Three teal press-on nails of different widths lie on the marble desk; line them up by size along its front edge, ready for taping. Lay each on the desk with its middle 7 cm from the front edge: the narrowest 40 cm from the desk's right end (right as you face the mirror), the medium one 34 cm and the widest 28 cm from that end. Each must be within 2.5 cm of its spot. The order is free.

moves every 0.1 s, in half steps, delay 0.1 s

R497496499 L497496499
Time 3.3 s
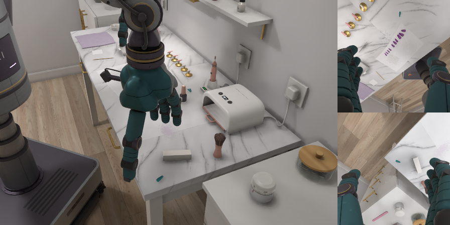C537 R492634397499600500536500593202t500381732i537616735m500616735r463616735e403477399 L469618557500600500463500407202t500620732i537383734m500383734r463383734e416433569

Li500497499r500497499
L497496499i500483493r500483493
R497498499 Li500472487r500472487
Li500462478r500462478
Li500473482r500473482
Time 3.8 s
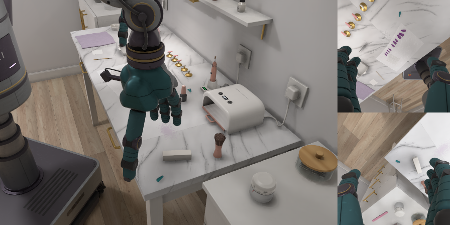C537 R492634398499600500536500593202t500381732i537616735m500616735r463616735e404477400 L469618557500600500464500407202t500620732i537362726m500383734r463362726e416433569

Li500481485r500481485
Li500490491r500490491
hold
Lt500499500i500497498m500501500r500497498
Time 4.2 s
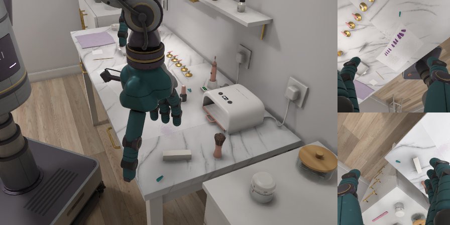C537 R492634398499600500536500593202t500381732i537616735m500616735r463616735e404477399 L469618557500600500464500407202t500620732i537338708m500383734r463338708e416433569

R483496482 L501500497500508500500t500494500m500506500
R461496455 L504504495500520500500t500488500m500512500
R444496428 L507508492500528500500t500489500m500512500
R433496414 L508510489500534500500t500490500m500511500
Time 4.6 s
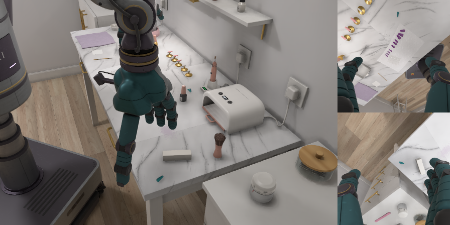C537 R487634392499600499536501593202t500381732i537616735m500616735r463616735e402476397 L470619556500600500455500411191t500611732i537335706m500392735r463335706e417434569

R428496410 L509512488500536500500t500493500m500511500
R428498410 L510512490499536498500t500494500m500511500
R429496411 L512510493499536498500t500494500m500511500
R428496412 L511510491499536498500t500493499m500511500
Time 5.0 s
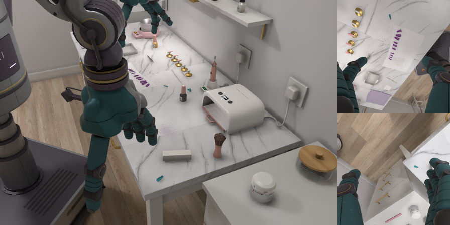C537 R473634374500600500535500594202t500381732i537616735m500616735r463616735e392471386 L472622554500600500433500426168t500602733i537336707m500406735r463336707e420437571

R429496411 L511512491500536500500t500492499m500511500
R430498413 L511512491499536498500t500492499m500511500
R437498421500500500500 L511512491499536498500t500492500m500511500
R448496435 L509512492499536498500t500491500m500512500
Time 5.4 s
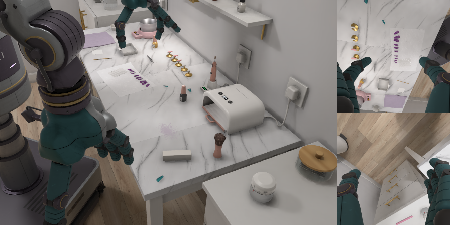C537 R459634356500600500535500594202t500381732i537616735m500616735r463616735e382469376 L475625553500600500415500448146t500593732i537336707m500419735r463336707e423441573

R465496458 L511512491500534500500t500491500m500512500
L512510493500534500500t500490500m500512500
L511512491499536498500t500490500m500512500
L512514493499536498500t500490500m500512500e516524512
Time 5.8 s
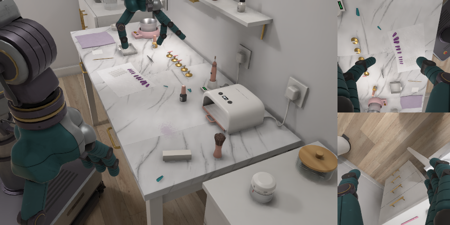C537 R453634348501600501535499594202t500381732i537616735m500616735r463616735e375468371 L478628551499600500404499473122t500584732i537336707m500433735r463336707e426445574

L512512493499536498500t500490500m500512500e517526513
R498496501 L511510491499536498500t500490500m500512500e517524509
L508510491499536498500t500490500m500512493e517524506
L508512491499534498500t500489500m500512486e517526506
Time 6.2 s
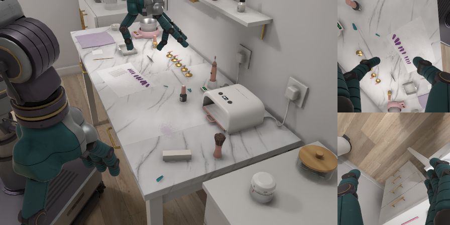C537 R453634348500600500536500593202t500381732i537616735m500616735r463616735e376468371 L481632549500600499400500501097t500573732i537336707m500448735r463336707e429449577

L512512493501534497500t500488500m500511481e517526506
R497496499 L512512493500536500500t500488500m500511483e517526506
L511512491500536500500t500488500m500511489e519526505
L511512491499536498500t500488496m500510495e517526506
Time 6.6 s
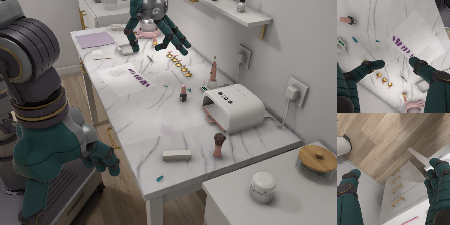C537 R453634348500600500535500593202t500381732i537616735m500616735r463616735e376468371 L483635547499600500404499527068t500560732i537336707m500464714r463336707e432454579

L511512491499536498500t500488489m500509498e517526506
L511512491499536498500t500488484e516528507
L512512493501536497500t500488480m500505500e515526506
L511512491499536498500t500489485m500505500e516528505
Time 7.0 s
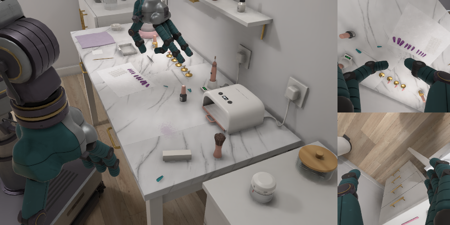C537 R453634348500600500535500593202t500381732i537616735m500616735r463616735e376468371 L486638545499600500415500553042t500544720i537336707m500474710r463336707e434458581

L511512491499534498500t500492491m500505500e516528505
L512512493499534498500t500494497
L511514491499536498500t500495500
L511512491499536498500t500495501
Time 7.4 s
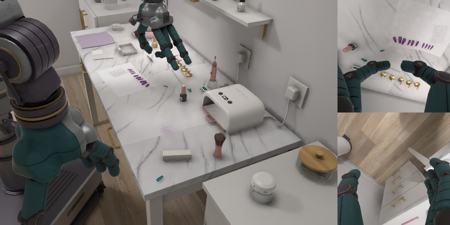C537 R453634348500600500535500593202t500381732i537616735m500616735r463616735e376468371 L489642543499600500432500574026t500533707i537336707m500479710r463336707e437463583

L511512491501536497500t500494501
L509514492501536497500t500494500
L511514491499536498500t500495500
L511514491499536498500t500500499m500501500
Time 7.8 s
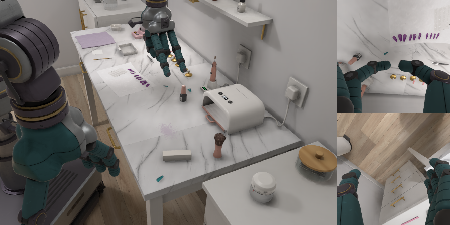C537 R453634348500600500535500593202t500381732i537616735m500616735r463616735e376468371 L492645542499600500455500590020t500527708i537336707m500479710r463336707e439468584

L511514491499536498500t500498499i500503502m500505498r500503502
L511514491501536497500t500498500i500501500m500500501r500501500
L511514491499534498500t500498500i500501500m500503499r500501500
L511516491499534498500t500498501i500497498m500497501r500497498e515538506
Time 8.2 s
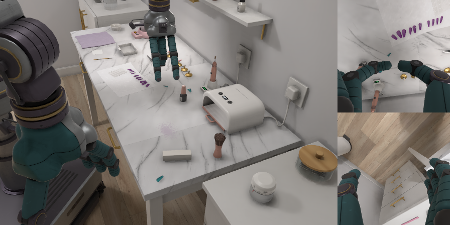C537 R453634348500600500535500593202t500381732i537616735m500616735r463616735e376468371 L494649540499600500482500598016t500525707i537338708m500481710r463338708e442474585

L512516493499536498500e513536507
L509518492499536498500e514536504
L512518493501536497500e514536501
L511520491501536497500e513534499
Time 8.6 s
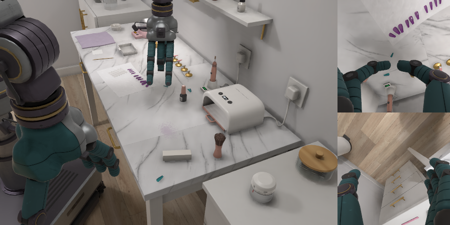C537 R453634348500600500535500593202t500381732i537616735m500616735r463616735e376468371 L497653538499600500509500600016t500524708i537335706m500479710r463335706e444480587

R498498501 L511522491499536498500
L513524490499534498500
L509528492499530498500
L506532494501524497500
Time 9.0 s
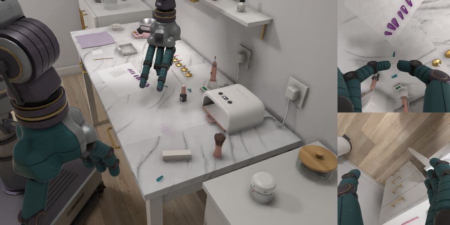C537 R453634348500600500535500593202t500381732i537616735m500616735r463616735e376468371 L500659536499600500535500594016t500524708i537336706m500479710r463336706e446487587

L503524498501516497500
hold
hold
hold
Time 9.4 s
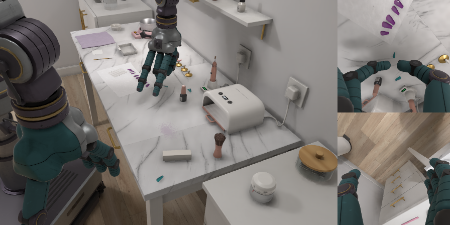C537 R453634348500600500535500594202t500381732i537616735m500616735r463616735e376468371 L501663535499600501544500590016t500524708i537336706m500479710r463336706e448493586

L497496499499500498500
hold
hold
R497494499
hold
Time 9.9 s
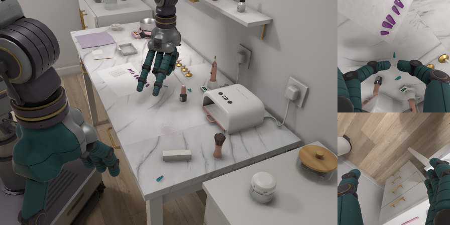C537 R453634348500600500536500593202t500381732i537616735m500616735r463616735e376468371 L501663535500600500544500590016t500524708i537336706m500479710r463336706e448492587

hold
hold
L498500501
L497518502
L495536503
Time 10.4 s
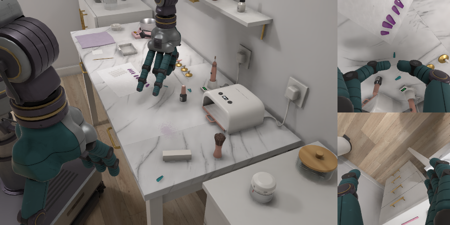C537 R453634348500600500535500593202t500381732i537616735m500616735r463616735e376468371 L501663535500600500544500590016t500524708i537336706m500479710r463336706e448492587

L495544503
L497540502
L498528501
L498520501
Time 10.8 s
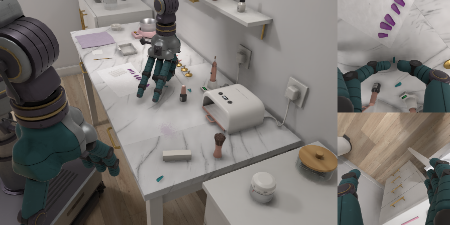C537 R453634348500600500535500593202t500381732i537616735m500616735r463616735e376468371 L501672536499600500544500590016t500524708i537336706m500479710r463336706e450499585

L497510499
L497506499
hold
hold
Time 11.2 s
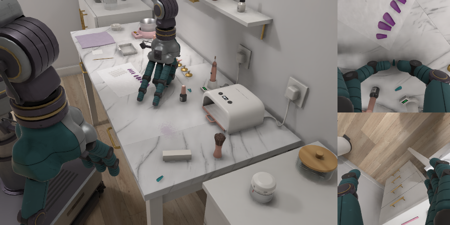C537 R453634348500600500535500593202t500381732i537616735m500616735r463616735e376468371 L501676536500600500544500590016t500524708i537336706m500479710r463336706e451501585

hold
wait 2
L496494500
hold
hold
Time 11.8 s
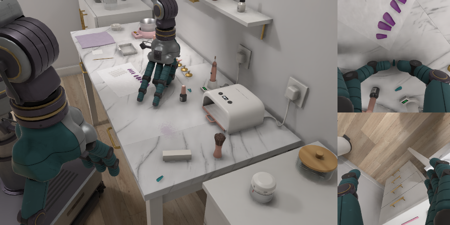C537 R453634348500600500536500593202t500381732i537616735m500616735r463616735e376468371 L501676536500600500544500590016t500524708i537336706m500479710r463336706e451501585

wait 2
L497500499
Le502516503
hold
R497496502
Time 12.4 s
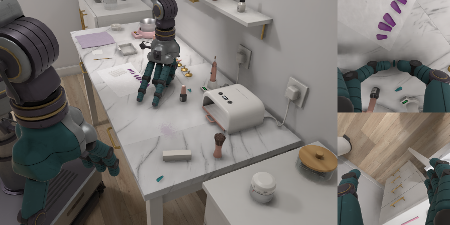C537 R453634348500600500535500593202t500381732i537616735m500616735r463616735e376468371 L500676536500600500544500590016t500524708i537336706m500479710r463336706e451501585

L498496501
hold
L498498501
L498500501
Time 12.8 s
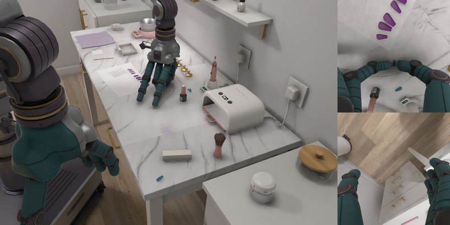C537 R453633348500600500535500593202t500381732i537616735m500616735r463616735e376467371 L500676536500600500544500590016t500524708i537336706m500479710r463336706e451502585

L498500501
hold
hold
L497500499
hold
L497500499
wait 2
L499494498
L501488497
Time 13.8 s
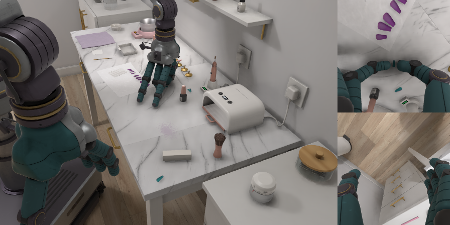C537 R453634348500600500535500593202t500381732i537616735m500616735r463616735e376467371 L501677536500600500544500590016t500523708i537336706m500479710r463336706e451502585

L503488496
L502494499
L500502500
L500508500
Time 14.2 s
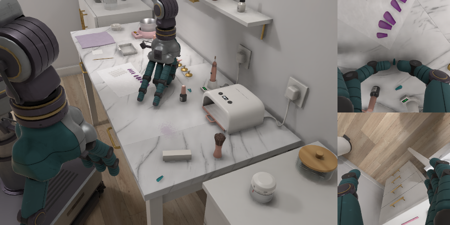C537 R453633348500600500535500593202t500381732i537616735m500616735r463616735e376467371 L501675536500600500544500590016t500524708i537336706m500479710r463336706e451501585

hold
hold
hold
Lt500498500m500502500
Lt500495500m500505500
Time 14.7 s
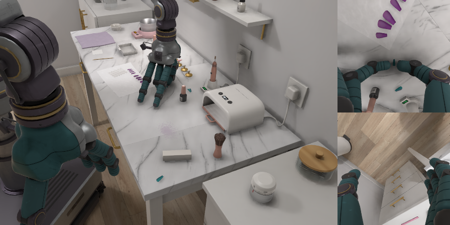C537 R453633348500600500535500593202t500381732i537616735m500616735r463616735e376467371 L501677536500600500544500590016t500523708i537336706m500479710r463336706e451502585

hold
Lm500504500
Lt500497501m500504501
Lt500497501m500504501
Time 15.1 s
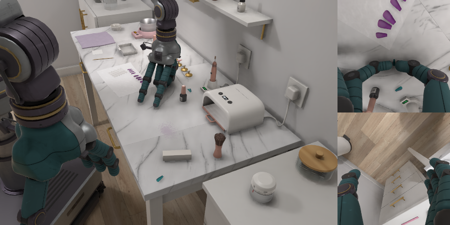C537 R453634348500600500535500593202t500381732i537616735m500616735r463616735e376467371 L501677535500600500544500590006t500519707i537336706m500484710r463336706e451503585

Lt500497500m500504500
Lt500496500m500505500
Lt500496500
Lt500496500
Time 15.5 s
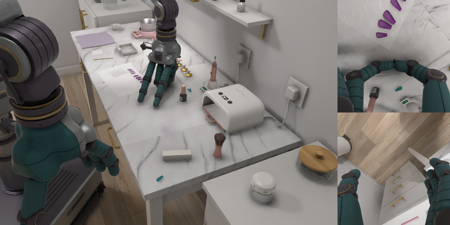C537 R453634348500600500535500593202t500381732i537616735m500616735r463616735e376467371 L501677535500600500544500590000t500515708i537336706m500489710r463336706e451502585

Lt500500499i500501501m500502499r500501501
Lt500498499i500505504m500505498r500505504
Li500510509r500510509
L498492501t500498499i500510508m500505498r500510508
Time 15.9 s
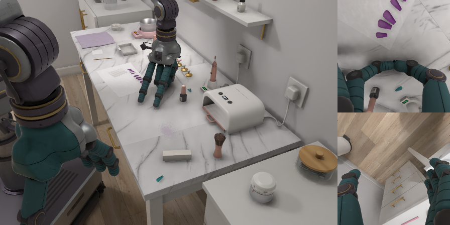C537 R453634348500600500535500593202t500381732i537616735m500616735r463616735e376467371 L501677535500600500544500590000t500514708i537339709m500490710r463339709e451503585

L498482501i500510508r500510508
L498476501i500510508r500510508
L497472499i500510507r500510507
L497470499i500508506r500509506
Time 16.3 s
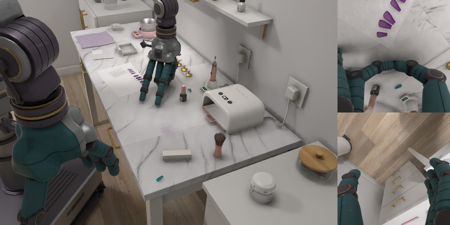C537 R453633348500600500535500593202t500381732i537616735m500616735r463616735e376467371 L501674536500600500544500590000t500514708i537350719m500490710r463350718e451500585

L500468500i500503502r500504502
L498468501i500503502r500505503
L497470499i500501500r500506503
L497478499i500501501r500507504
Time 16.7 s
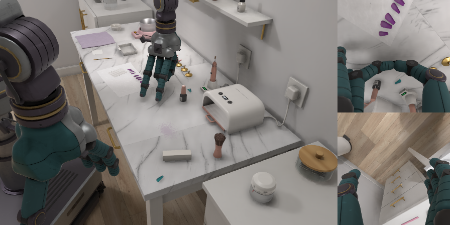C537 R453634348500600500535500593202t500381732i537616735m500616735r463616735e376467371 L501668536500600500544500590000t500514708i537357723m500490710r463358724e449496586

Li500502501r500506503
Li500503502r500506503
L500498500i500499499
L495496496
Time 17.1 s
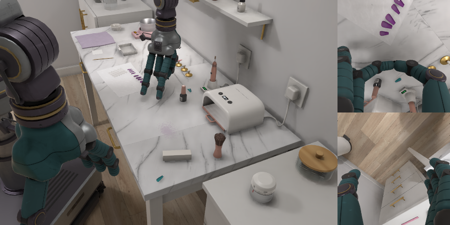C537 R453634348500600500535500593202t500381732i537616735m500616735r463616735e376467371 L501666535500600500544500590000t500514708i537364728m500490710r463366728e449494586

L479486475500504500500r500502501
L460480449500510500500e505488476
L446480425500516500500e509484463
R497498499 L437486414500520500500i500494496e514488448
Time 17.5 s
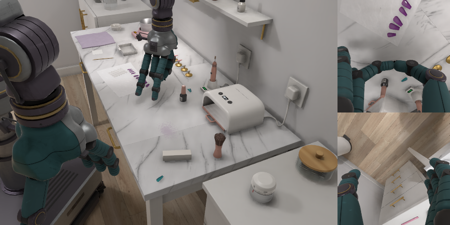C537 R453633348500600500536500593202t500381732i537616735m500616735r463616735e376467371 L496664529500600500548500587000t500514708i537360726m500490710r463368729e449492584

L436490410500520500500e517490440
L434494411501518502500e517496440
L432498412501518502500e517502440
L434498411501520502500e517508440
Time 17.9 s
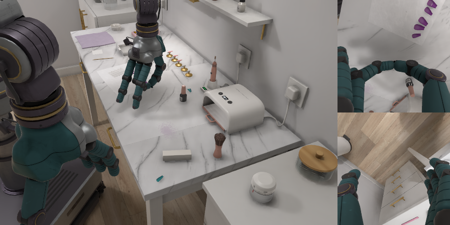C537 R453634348500600500535500593202t500381732i537616735m500616735r463616735e376468371 L483663510500600500560500580000t500514708i537357723m500490710r463369729e451487573

L435502413500520500500e517514440
L435506413498520501500e516516436
L435518417499518503500e517526433
L443526427499516503500e516536436
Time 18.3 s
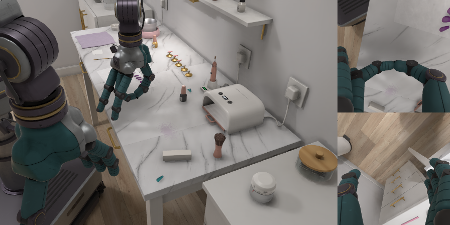C537 R452634348500600500536500593202t500381732i537616735m500616735r463616735e376467371 L469665492500600500571499570000t500514708i537356723m500490710r463369729e454488559

L461538451498510501500e516544454
L481542479
L494538497498502501500
R499496503 L497528502
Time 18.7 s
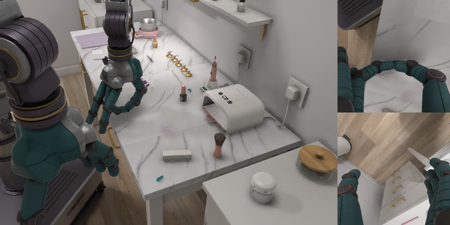C537 R453634348500600500535500593202t500381732i537616735m500616735r463616735e376467371 L462673483500600501575499566000t500514708i537356723m500490710r463369729e457495547

L499512503
L499502503
hold
hold
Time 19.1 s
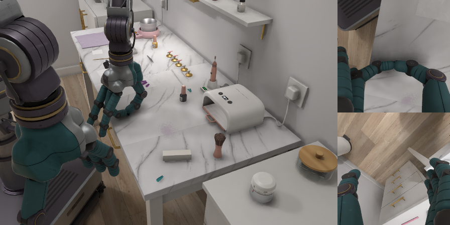C537 R453634348500600500536500593202t500381732i537616735m500616735r463616735e376467371 L462676483499600501575500566000t500514708i537356723m500490710r463369729e458498547

hold
R498496501
L499498503
L500498504
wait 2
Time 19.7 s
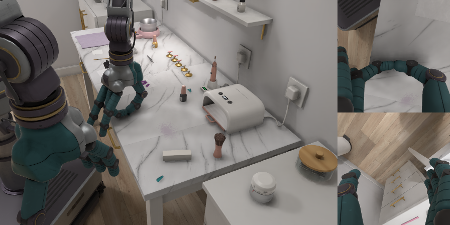C537 R453634348500600500535500593202t500381732i537616735m500616735r463616735e376467371 L462676483499600500575500566000t500514708i537356723m500490710r463369729e458498547

hold
Lt500499499i500496497m500503498r500497498
Lt500503499i500489491m500497499r500484491
Lt500508501m500490500r500478487
Lt500510501i500479483m500488500r500479486
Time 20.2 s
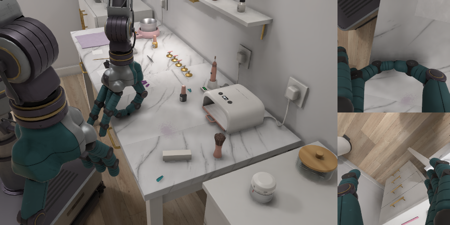C537 R453634348500600500535500593202t500381732i537616735m500616735r463616735e376467371 L462676483499600500575500566000t500515707i537355722m500490710r463364727e458498547

Lt500508501i500480483m500491501r500482486
Lt500504500i500484486r500487489
Li500495495
hold
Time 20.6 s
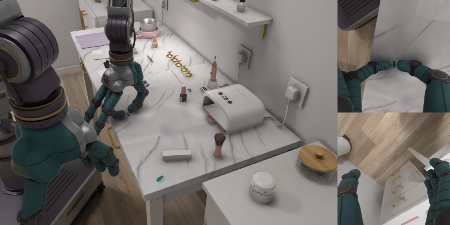C537 R453634348500600500535500593202t500381732i537616735m500616735r463616735e376467371 L462676483499600500575500566017t500524708i537337707m500479710r463339710e458498547

hold
hold
L501478502t500502500m500497500
L507458508t500508500m500492500
L529444523t500511500m500489500
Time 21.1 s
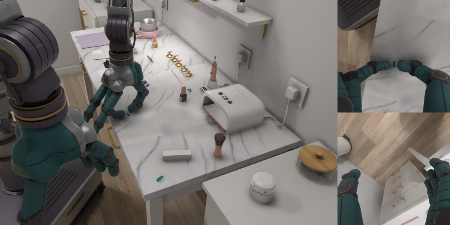C537 R453634348500600500535500593202t500381732i537616735m500616735r463616735e376467371 L463675483499600500575500566018t500524708i537335706m500478711r463336707e458497547

L554448543t500509500
L576460558498502501500e491494569
L587474565e494512570
L592486570500502500500e495522565
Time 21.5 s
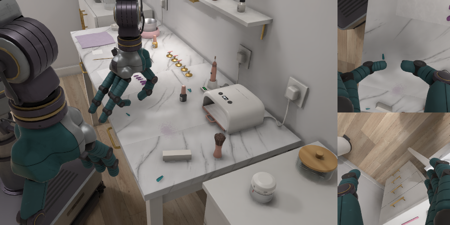C537 R452634348500600500536500593202t500381732i537616735m500616735r463616735e376467371 L473665490500600500576500565038t500534708i537335706m500468711r463336706e455490557

R499496503 L594490569500502500500
L591494568
L592498570499502498500
L591500568
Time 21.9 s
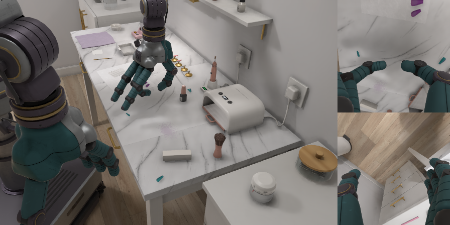C537 R453634348500600500535500593202t500381732i537616735m500616735r463616735e376467371 L492663504498600500577501563039t500535708i537335706m500467711r463336706e454494570

L592500570
L593500567500500496500
L590504566502502495500e504550519
L575508556
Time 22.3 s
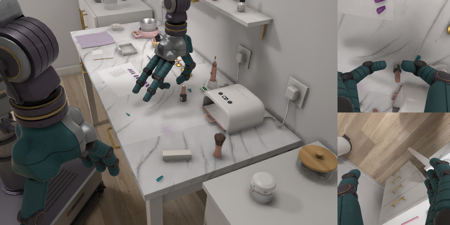C537 R453634348500600500535500593202t500381732i537616735m500616735r463616735e376467371 L512663518498600499578502562039t500535708i537335706m500467711r463336706e454502577

L556512542
L532508523502500495500
hold
hold
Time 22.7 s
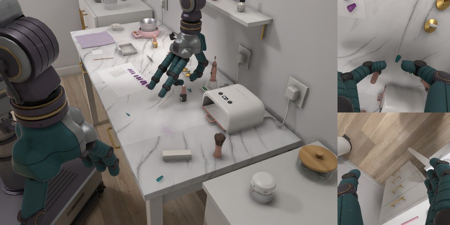C537 R453634348500600500535500593202t500381732i537616735m500616735r463616735e376467371 L525666527498600499579502561039t500535708i537336706m500467711r463336706e454510580

hold
hold
hold
hold
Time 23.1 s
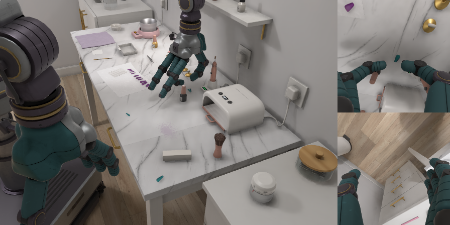C537 R453634348500600500535500594202t500381732i537616735m500616735r463616735e376467371 L525666527500600500579500561039t500535708i537336706m500467711r463336706e454509579

L496496497
hold
hold
hold
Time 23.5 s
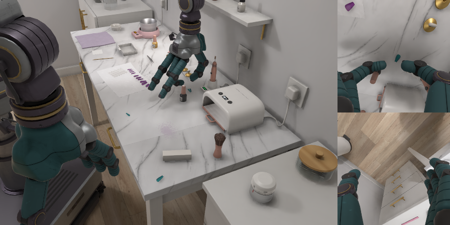C537 R453634348500600500536500593202t500381732i537616735m500616735r463616735e376467371 L525666527500600500579500561039t500535708i537336706m500467711r463336706e454509579

L503514501
L507532501
L507542501
L504536500
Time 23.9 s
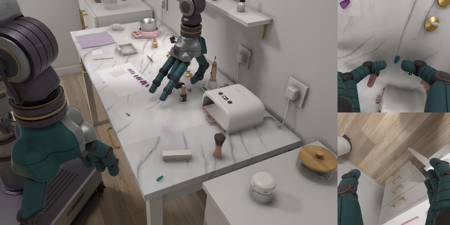C537 R453634348500600500536500593202t500381732i537616735m500616735r463616735e376467371 L526671527499600500579501561039t500535708i537336706m500467711r463336706e455512578

L501526502
L498516501
L498508501
L497506499
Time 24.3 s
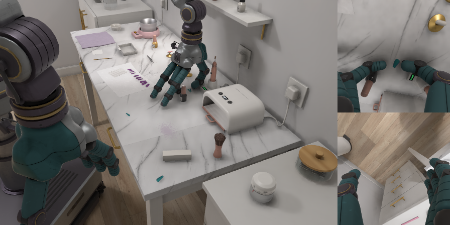C537 R453633348500600500535500593202t500381732i537616735m500616735r463616735e376467371 L527676527499600500579500561039t500535708i537336706m500467711r463336706e456518577

hold
hold
Lt500495501m500502501
Lt500493501m500504501
hold
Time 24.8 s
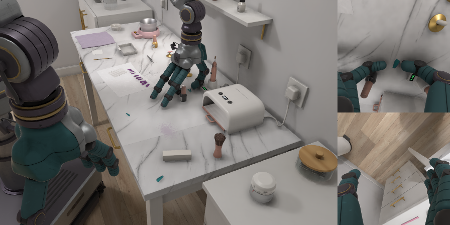C537 R452634348500600500536500593202t500381732i537616735m500616735r463616735e376467371 L527677527500600500579500561038t500534707i537336706m500468710r463336706e456518576

Lm500505500
Lm500505500
Lt500499500m500505500
Lt500498500m500504500
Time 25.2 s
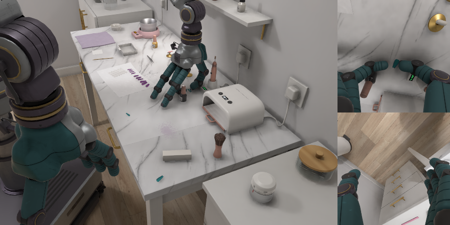C537 R453634348500600500535500593202t500381732i537616735m500616735r463616735e376467371 L527677527500600500579499561026t500528708i537336706m500473710r463336706e456518576

Lt500497500m500504500
Lm500504501
Lt500497501m500504501
Lt500497501m500504501
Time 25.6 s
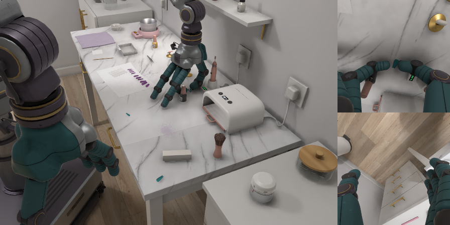C537 R453634348500600500535500593202t500381732i537616735m500616735r463616735e376467371 L527677527500600500579499561019t500526707i537336706m500478710r463336706e456518576

Lt500497500m500505500
Lt500496500m500505500
Lt500496500m500505500
Lm500504501
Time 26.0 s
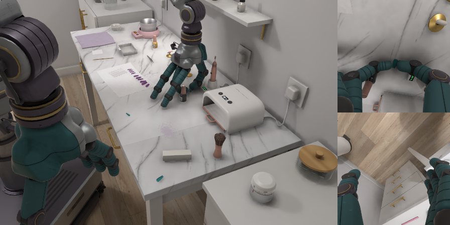C537 R453634348500600500536500593202t500381732i537616735m500616735r463616735e376467371 L527677527500600500579500561010t500522707i537336706m500484710r463336706e456518576

Lt500497501m500504501
Lt500501500m500501500
Lt500499499i500505505m500502498r500505504
Li500510508m500503497r500510508
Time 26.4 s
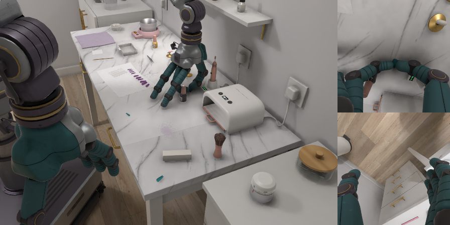C537 R452634348500600500536500593202t500381732i537616735m500616735r463616735e376467371 L527676527500600500579500561006t500520708i537336706m500487710r463336707e456518576

Lt500497499i500510508m500504498r500510508
Li500510508r500510508
Li500510508m500503500r500510508
Li500510507r500510507
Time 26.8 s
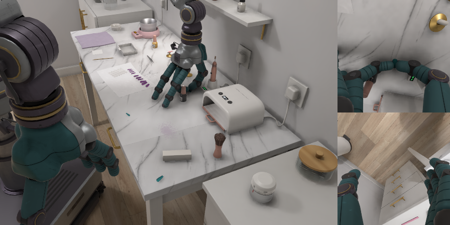C537 R452634348500600500536500593202t500381732i537616735m500616735r463616735e376467371 L527677527499600500579501561004t500520707i537344713m500488709r463344713e456518576

Li500510507r500510507
Lt500497499i500511507m500504499r500511507
Li500511507r500511507
L500502504
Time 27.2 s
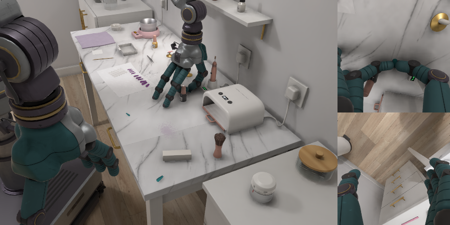C537 R452634348500600500536500593202t500381732i537616735m500616735r463616735e376467371 L526676526498600499579502561003t500520707i537349717m500488710r463350717e455519577

L500496504i500511507r500511507
L500488504504498495500
L500480504i500511507m500504498r500511507
L499476503i500511506r500510506
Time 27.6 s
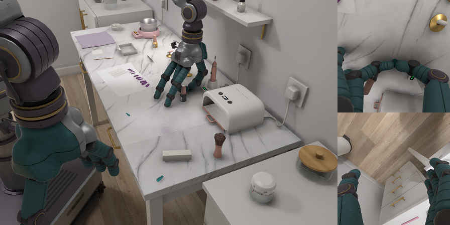C537 R453634348500600500535500593202t500381732i537616735m500616735r463616735e376467371 L526675527498600499579502562003t500519707i537357722m500488711r463357722e455518577

L498472501i500510506r500510506
L500466500
L500464500e499494503
L500468500e499498503
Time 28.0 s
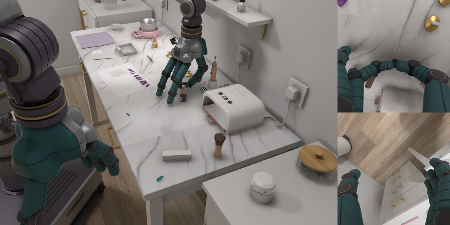C537 R453634348500600500535500593202t500381732i537616735m500616735r463616735e376467371 L527670527500600500579500562003t500519707i537368729m500488711r463368729e455513578

L497480502
hold
L497496499
hold
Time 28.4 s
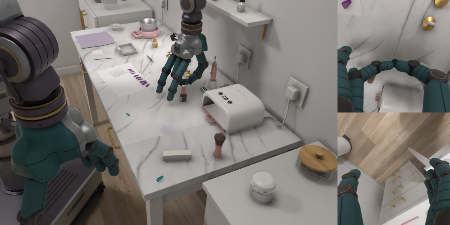C537 R453634348500600500536500593202t500381732i537616735m500616735r463616735e376467371 L526666527500600500579500562003t500519707i537368729m500488711r463369729e454511579

L496492497
L488468486500504500500
L479442471500508500500
L463434447500514500500
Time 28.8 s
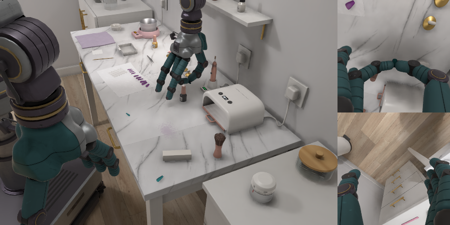C537 R453634348500600500535500593202t500381732i537616735m500616735r463616735e376467371 L525663525500600500580500560003t500519707i537369729m500488711r463369729e454509579

L448448428501520502500
L438464415501522502500
L436474412501522502500e508484461
L435484413499524503500
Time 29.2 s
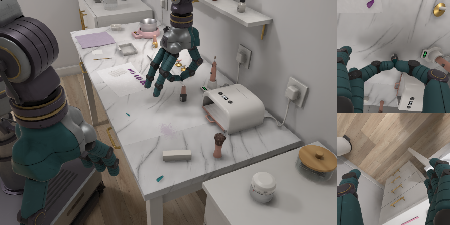C537 R453634348500600500535500593202t500381732i537616735m500616735r463616735e376467371 L515654510501600500587499549003t500519707i537369729m500488711r463369729e453497575

L435488413499524503500
L435492413499522503500
L436494410499522503500
L435500413499524503500e511510450
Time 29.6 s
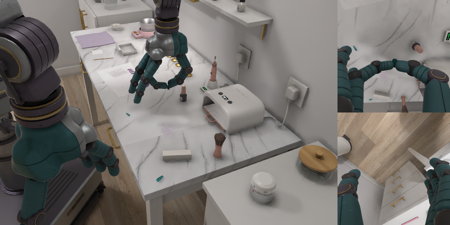C537 R453634348500600500536500593202t500381732i537616735m500616735r463616735e376467371 L501652492501600501594499533003t500519707i537369729m500488711r463369729e455493566

L435504413498524501500e512516447
L435510413498522501500e512524445
L435514413498522501500e512526440
L438524418498522501500e512532436
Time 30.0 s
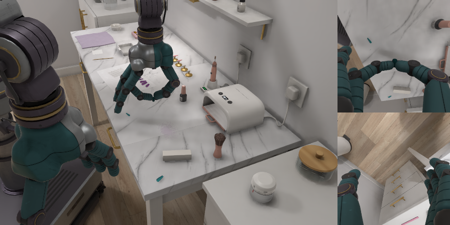C537 R452634348500600500536500593202t500381732i537616735m500616735r463616735e376467371 L488654473500600500599500517003t500519707i537369729m500488711r463369729e456494555

L441536423498522501500e512540431
L450554436498518501500e511554439
L463566450498512501500e510564448
L477566472497506499500e508562461
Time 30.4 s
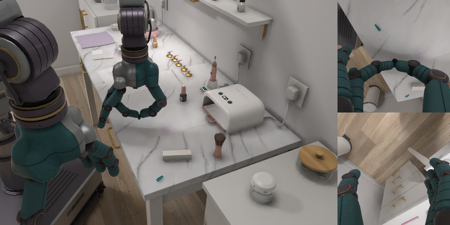C537 R453634348500600500535500593202t500381732i537616735m500616735r463616735e376467371 L477664458500600501600500502003t500519707i537369729m500488711r463369729e458501541

L491556492e505548481
L497540504e504538495
L500526504497500499500
L499510503
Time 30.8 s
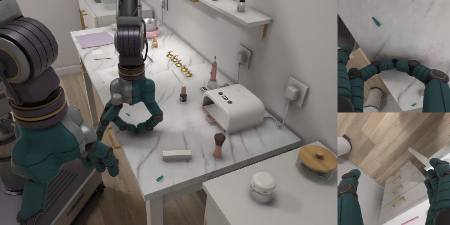C537 R452634348500600500536500593202t500381732i537616735m500616735r463616735e376467371 L475675455500600501600500500003t500519707i537369729m500488711r463369729e459511535

hold
L499496503
hold
hold
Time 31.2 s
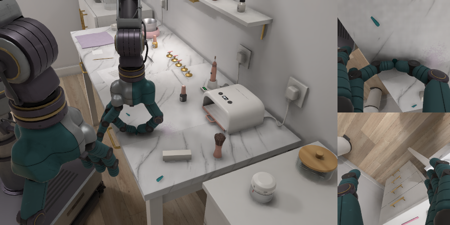C537 R452634348500600500535500593202t500381732i537616735m500616735r463616735e376467371 L475676455500600500600500500003t500519707i537369729m500488711r463369729e460512535

hold
L499498503
L498498505t500498500m500505497
hold
hold
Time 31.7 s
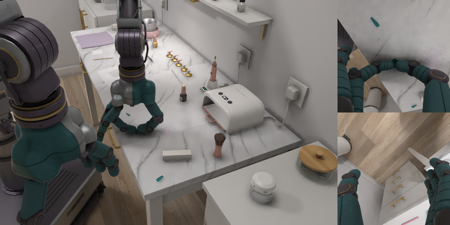C537 R453634348500600500535500593202t500381732i537616735m500616735r463616735e376467371 L475676456500600500600500500003t500519708i537369729m500488710r463369729e460512535

hold
Lt500499499m500502499
Lt500500499m500500501
Lt500501500m500498501
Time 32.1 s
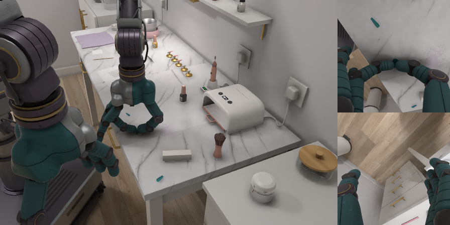C537 R453634348500600500535500593202t500381732i537616735m500616735r463616735e376467371 L475676456500600500600500500003t500520708i537369729m500489710r463369729e460512535

Lt500502500m500497500
Lt500503500m500497500
Lt500505500i500494497m500494500r500494497
Lt500509500i500481489m500489500r500481489
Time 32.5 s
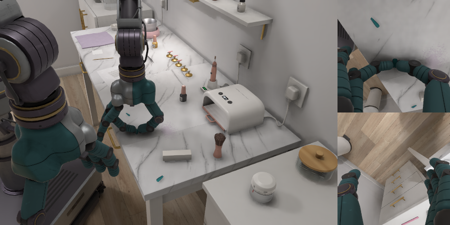C537 R453634348500600500535500593202t500381732i537616735m500616735r463616735e376467371 L475676456500600500600500500007t500522708i537368729m500486710r463369729e460512535

Li500478486r500478486
Lt500505500i500480486r500480486
Li500485488r500485488
Li500489491r500489491
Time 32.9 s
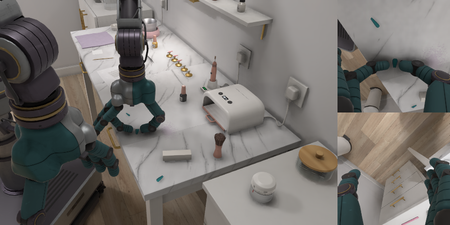C537 R453634348500600500535500593202t500381732i537616735m500616735r463616735e376467371 L475676456500600500600500500025t500529708i537345715m500476710r463346715e460512535

Lt500498500i500493494
Lr500496497
hold
Li500499499
hold
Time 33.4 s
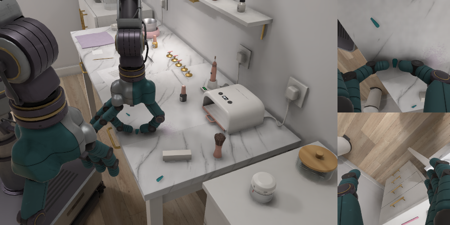C537 R453634348500600500535500593202t500381732i537616735m500616735r463616735e376467371 L475676456500600500600500500024t500527708i537337707m500476710r463336707e460512535

hold
L500478500
L502458495500502500500
L510444474500510500500
L522446449500518500500
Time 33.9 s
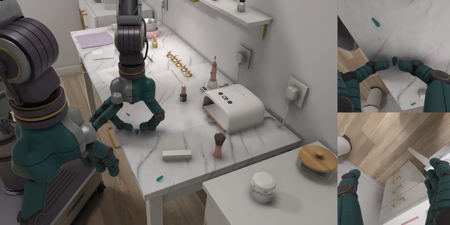C537 R453634348500600500535500593202t500381732i537616735m500616735r463616735e376467371 L475673455500600500600500500023t500527708i537336707m500476710r463336707e459509536

L532458422500526500500
L536472409501530502500e498542439
L536484401500532500500e495552427
L539492402499530498500e492556420
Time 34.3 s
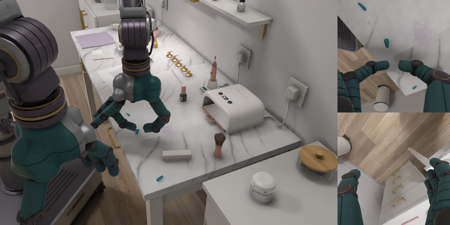C537 R453634348500600500535500593202t500381732i537616735m500616735r463616735e376467371 L481664441499600500598501482024t500527708i537336707m500476710r463336707e459510528

L540496400498530497500e485554417
L541498401497532495500e482558411
L539502402497532495500
L539506407497530495500
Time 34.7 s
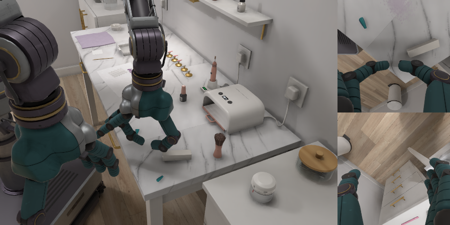C537 R453634348500600500535500593202t500381732i537616735m500616735r463616735e376467371 L489663420497600501591503460024t500527708i537336707m500476710r463336707e456522511

L533510420496524493500
L526512440496518493500
L515508469495510491500
hold
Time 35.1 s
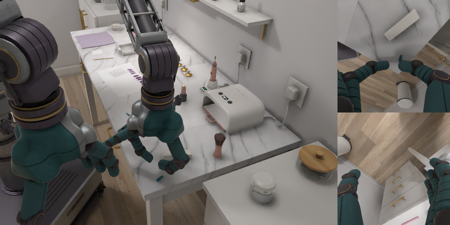C537 R453634348500600500535500593202t500381732i537616735m500616735r463616735e376467371 L495665403497600502582504443024t500527708i537336707m500476710r463336707e448534492

hold
R500496504
L501500502t500498500m500502500
R499496503 L506516494t500499499i500501501m500502499
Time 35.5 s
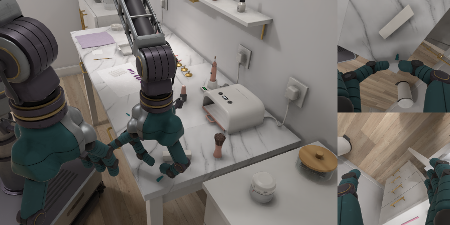C537 R452634348500600500536500593202t500381732i537616735m500616735r463616735e376467371 L496666401500600500581500442024t500527708i537336707m500476710r463336707e449533492

L508532491t500495497i500507506m500508496r500504503
R498496501 L507538492t500499500i500501500m500501500r500500499
L504534495t500496499i500504504m500507498r500503502
L502526499t500500502i500496496m500498503r500497497
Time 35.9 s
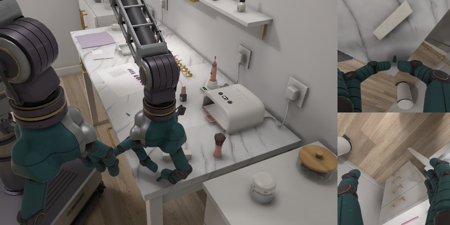C537 R453634348500600500535500593202t500381732i537616735m500616735r463616735e376467371 L498672399499600500581501442016t500524706i537340710m500481708r463339709e445539488

L499520503t500498500i500499500m500503500r500500501
L499510503498500497500t500500501i500498498m500497502r500497498
L499504503498500497500i500494494
R499496503 Li500495495m500497501
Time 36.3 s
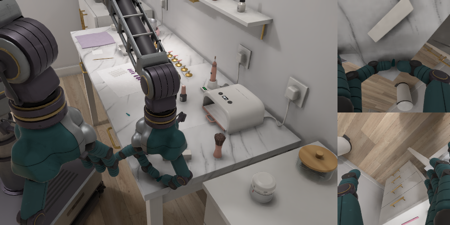C537 R452634348500600500535500593202t500381732i537616735m500616735r463616735e376467371 L498676399500600500581500442013t500523707i537340711m500481710r463336707e444543486

L497502504t500502502
Li500495495m500496502
Li500494494
Lt500499502i500495495m500500502
Lt500496501i500496496m500503501
Lm500504501
Lt500496500m500504500
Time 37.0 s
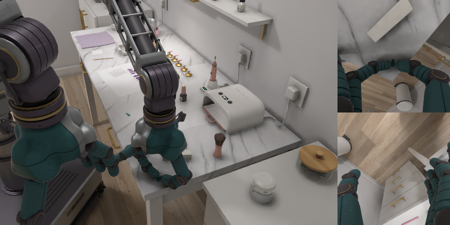C537 R452634348500600500536500593202t500381732i537616735m500616735r463616735e376467371 L499676399501600500581499442011t500521707i537340710m500481710r463336707e444543486

Lt500497501i500496496m500504501
Lt500497501m500504501
Lt500497501m500504501
Lt500497501m500504501
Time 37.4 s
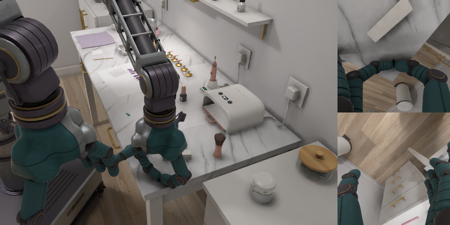C537 R452634348500600500535500593202t500381732i537616735m500616735r463616735e376467371 L499676399501600500581499442002t500517707i537340710m500486710r463336707e444543486

Lt500497501m500504501
Lt500501500m500501500r500500499
Lt500500499i500498498m500503498r500502502
Lt500499498i500504503r500508506
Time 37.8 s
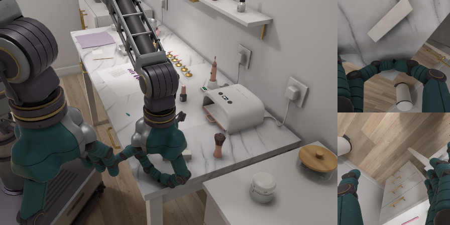C537 R452634348500600500535500593202t500381732i537616735m500616735r463616735e376467371 L499676399501600500581499442000t500516708i537341711m500488710r463338709e444543486

Lt500498499i500508506m500504498r500508507
L497496502i500509507r500509507
L497488502i500509507m500503499r500505504
L500480500i500507506r500504503
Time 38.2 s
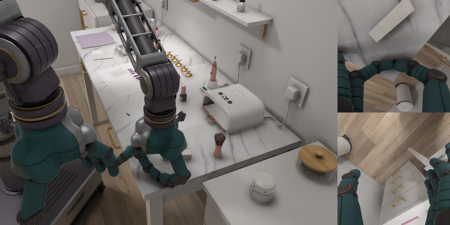C537 R452634348500600500535500593202t500381732i537616735m500616735r463616735e376467371 L498676399500600501581501442000t500516707i537347716m500489710r463350718e444543485

L500476500i500505503r500504503
L500470500
L497466504
L497464504i500507504e504492507
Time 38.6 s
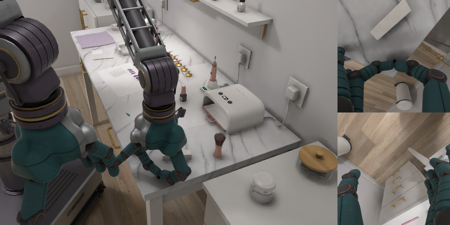C537 R453634348500600500535500593202t500381732i537616735m500616735r463616735e376467371 L498671399501600500581499442000t500516707i537355721m500489710r463354721e445539487

L497468504i500510506
L499478503
Li500507504
Li500505503
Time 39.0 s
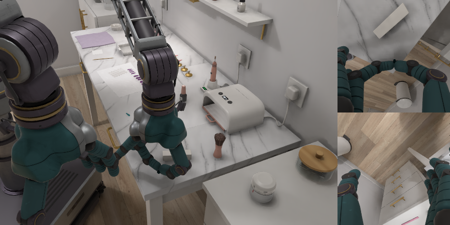C537 R453634348500600500536500593202t500381732i537616735m500616735r463616735e376467371 L498666399501600499581499442000t500516707i537363726m500489710r463354722e447535490

hold
L497490504
L494464510
L491434521500496500500
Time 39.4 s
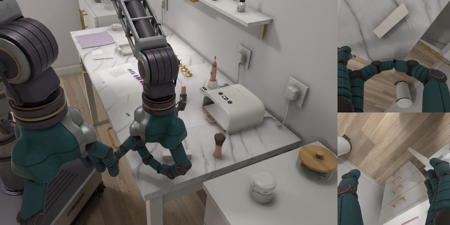C537 R453634348500600500535500593202t500381732i537616735m500616735r463616735e376467371 L498666399501600500581499442000t500516707i537367729m500489710r463354722e447535490

L484418541500490500500
Re505512497 L474422563501484502500e530428573
L465438584502480503500e528436585
L461454593500478504500
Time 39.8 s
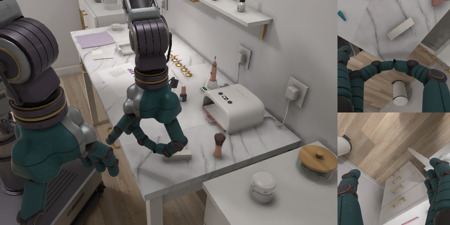C537 R452634348500600500536500593202t500381732i537616735m500616735r463616735e376467371 L494651408503600499586497449000t500516707i537367729m500489710r463354722e453519502

L459470599503476505500
L458480600503476505500
L458490600504476507500
L458494601504476507500e505474570
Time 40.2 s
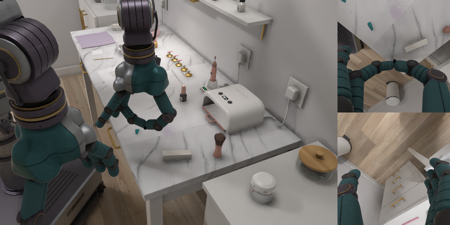C537 R452634348500600500536500593202t500381732i537616735m500616735r463616735e376467371 L486646428504600498593496465000t500516707i537367729m500489710r463354722e457503521

L457502602503476505500e503480567
L457508602503476505500
L458518600503476505500
L460528596503478505500
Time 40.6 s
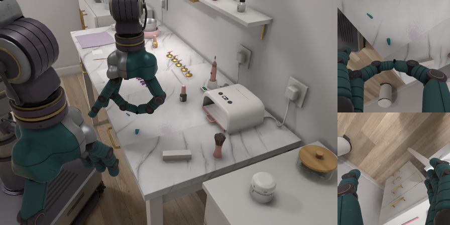C537 R452634348500600500535500593202t500381732i537616735m500616735r463616735e376468371 L477648449503600499598497482000t500516707i537367729m500489710r463354722e457494537

L462548588503480505500
L468562578502482503500e507530528
L475578558502486503500e512550516
L480582539501492502500e513562499
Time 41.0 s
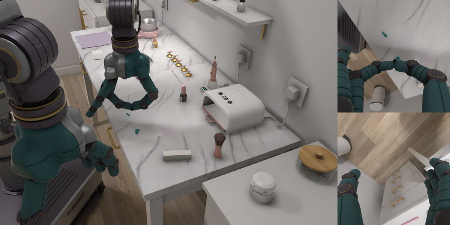C537 R452634348500600500536500593202t500381732i537616735m500616735r463616735e376468371 L470659466502600499600498497000t500516707i537367729m500489710r463354722e457493546

L490574519503496501500e512560489
L493556508
L497538502
L498524501
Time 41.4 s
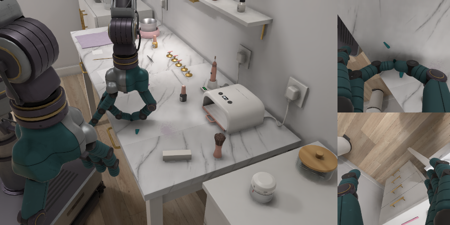C537 R453634348500600500535500594202t500381732i537616735m500616735r463616735e376468371 L469674470501600501600499499000t500516707i537367729m500489710r463354722e459504545

L498510501
hold
hold
hold
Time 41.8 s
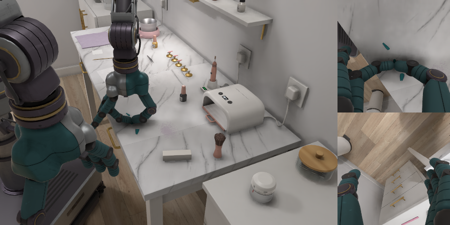C537 R453634348500600500535500593202t500381732i537616735m500616735r463616735e375467371 L469676470501600500600499499000t500516707i537367729m500489710r463354722e459507544

R499496503
Lt500499500m500501500
Lt500501500m500499500
Lt500502500m500498500
Lt500503500m500497500
Lt500507500i500486491m500492500r500492494
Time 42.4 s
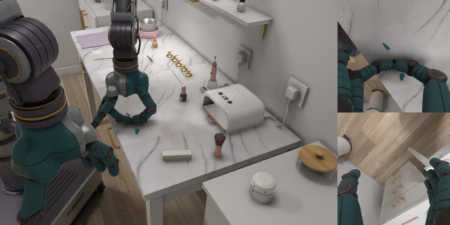C537 R453634348500600500536500593202t500381732i537616735m500616735r463616735e376468371 L469676470501600500600499499000t500517707i537367729m500488710r463354722e459507544

Lt500508500i500479487m500490500r500491493
Li500479486
Li500482486m500495501r500491493
Li500488490r500490491
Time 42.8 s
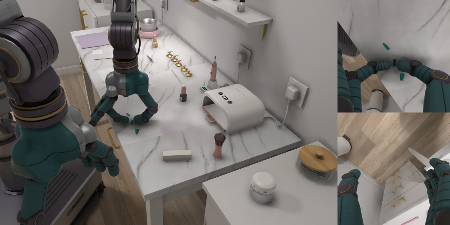C537 R453634348500600500536500593202t500381732i537616735m500616735r463616735e376468371 L469676470501600500600499499017t500524707i537347716m500478710r463346716e459507544

L498498501r500491492
Lt500501501i500496496
Li500498498
hold
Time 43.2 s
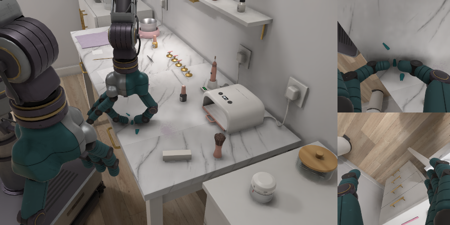C537 R453634348500600500535500593202t500381732i537616735m500616735r463616735e376468371 L469677469501600500600499499020t500525708i537337708m500477711r463337707e459507544

hold
L499480503t500505500m500495500
L499462503t500511500m500489500
L498440501t500512501m500488500
L496428500t500509500e493462520
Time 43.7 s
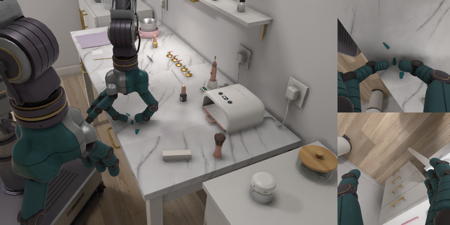C537 R453634348500600500535500593202t500381732i537616735m500616735r463616735e376468371 L469673470501600500600499499028t500529708i537336706m500473711r463336707e459504545

L497414499e489452522
L495406498e486444520
L488402495
L479408491
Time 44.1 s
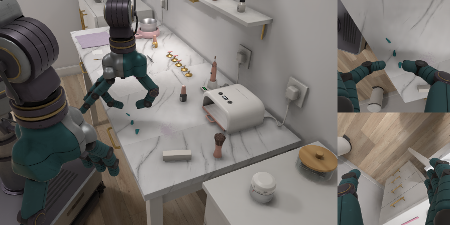C537 R453634348500600500536500593202t500381732i537616735m500616735r463616735e376468371 L468657469502600500600498499045t500538708i537336706m500465711r463336707e456491549

L462436482
L450468480
L462490485
hold
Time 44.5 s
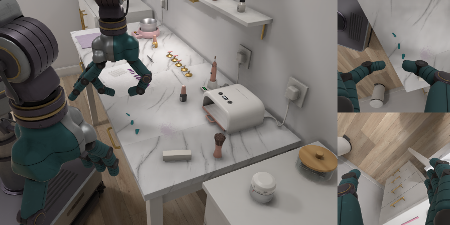C537 R452634348500600500536500593202t500381732i537616735m500616735r463616735e376468371 L461643467502600500600498499045t500538708i537336706m500465711r463336707e453480549

hold
hold
hold
hold
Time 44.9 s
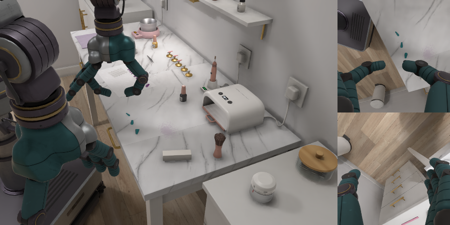C537 R453634348500600500535500594202t500381732i537616735m500616735r463616735e376468371 L460643466501600501600499499045t500538708i537336706m500465711r463336707e453480548

hold
hold
hold
hold
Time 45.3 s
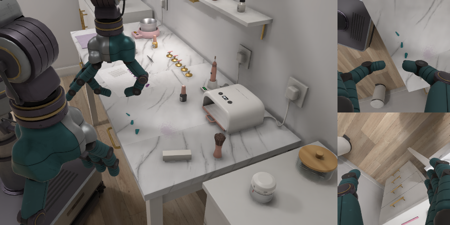C537 R453634348500600500535500594202t500381732i537616735m500616735r463616735e376468371 L460643466501600500600499499045t500538708i537336706m500465711r463336707e453480548

hold
hold
hold
hold
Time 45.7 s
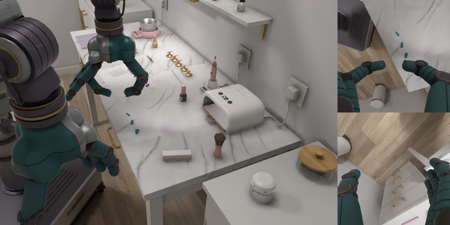C537 R453634348500600500535500593202t500381732i537616735m500616735r463616735e376468371 L460643466501600500600499499045t500538708i537336706m500465711r463336707e453480548

done
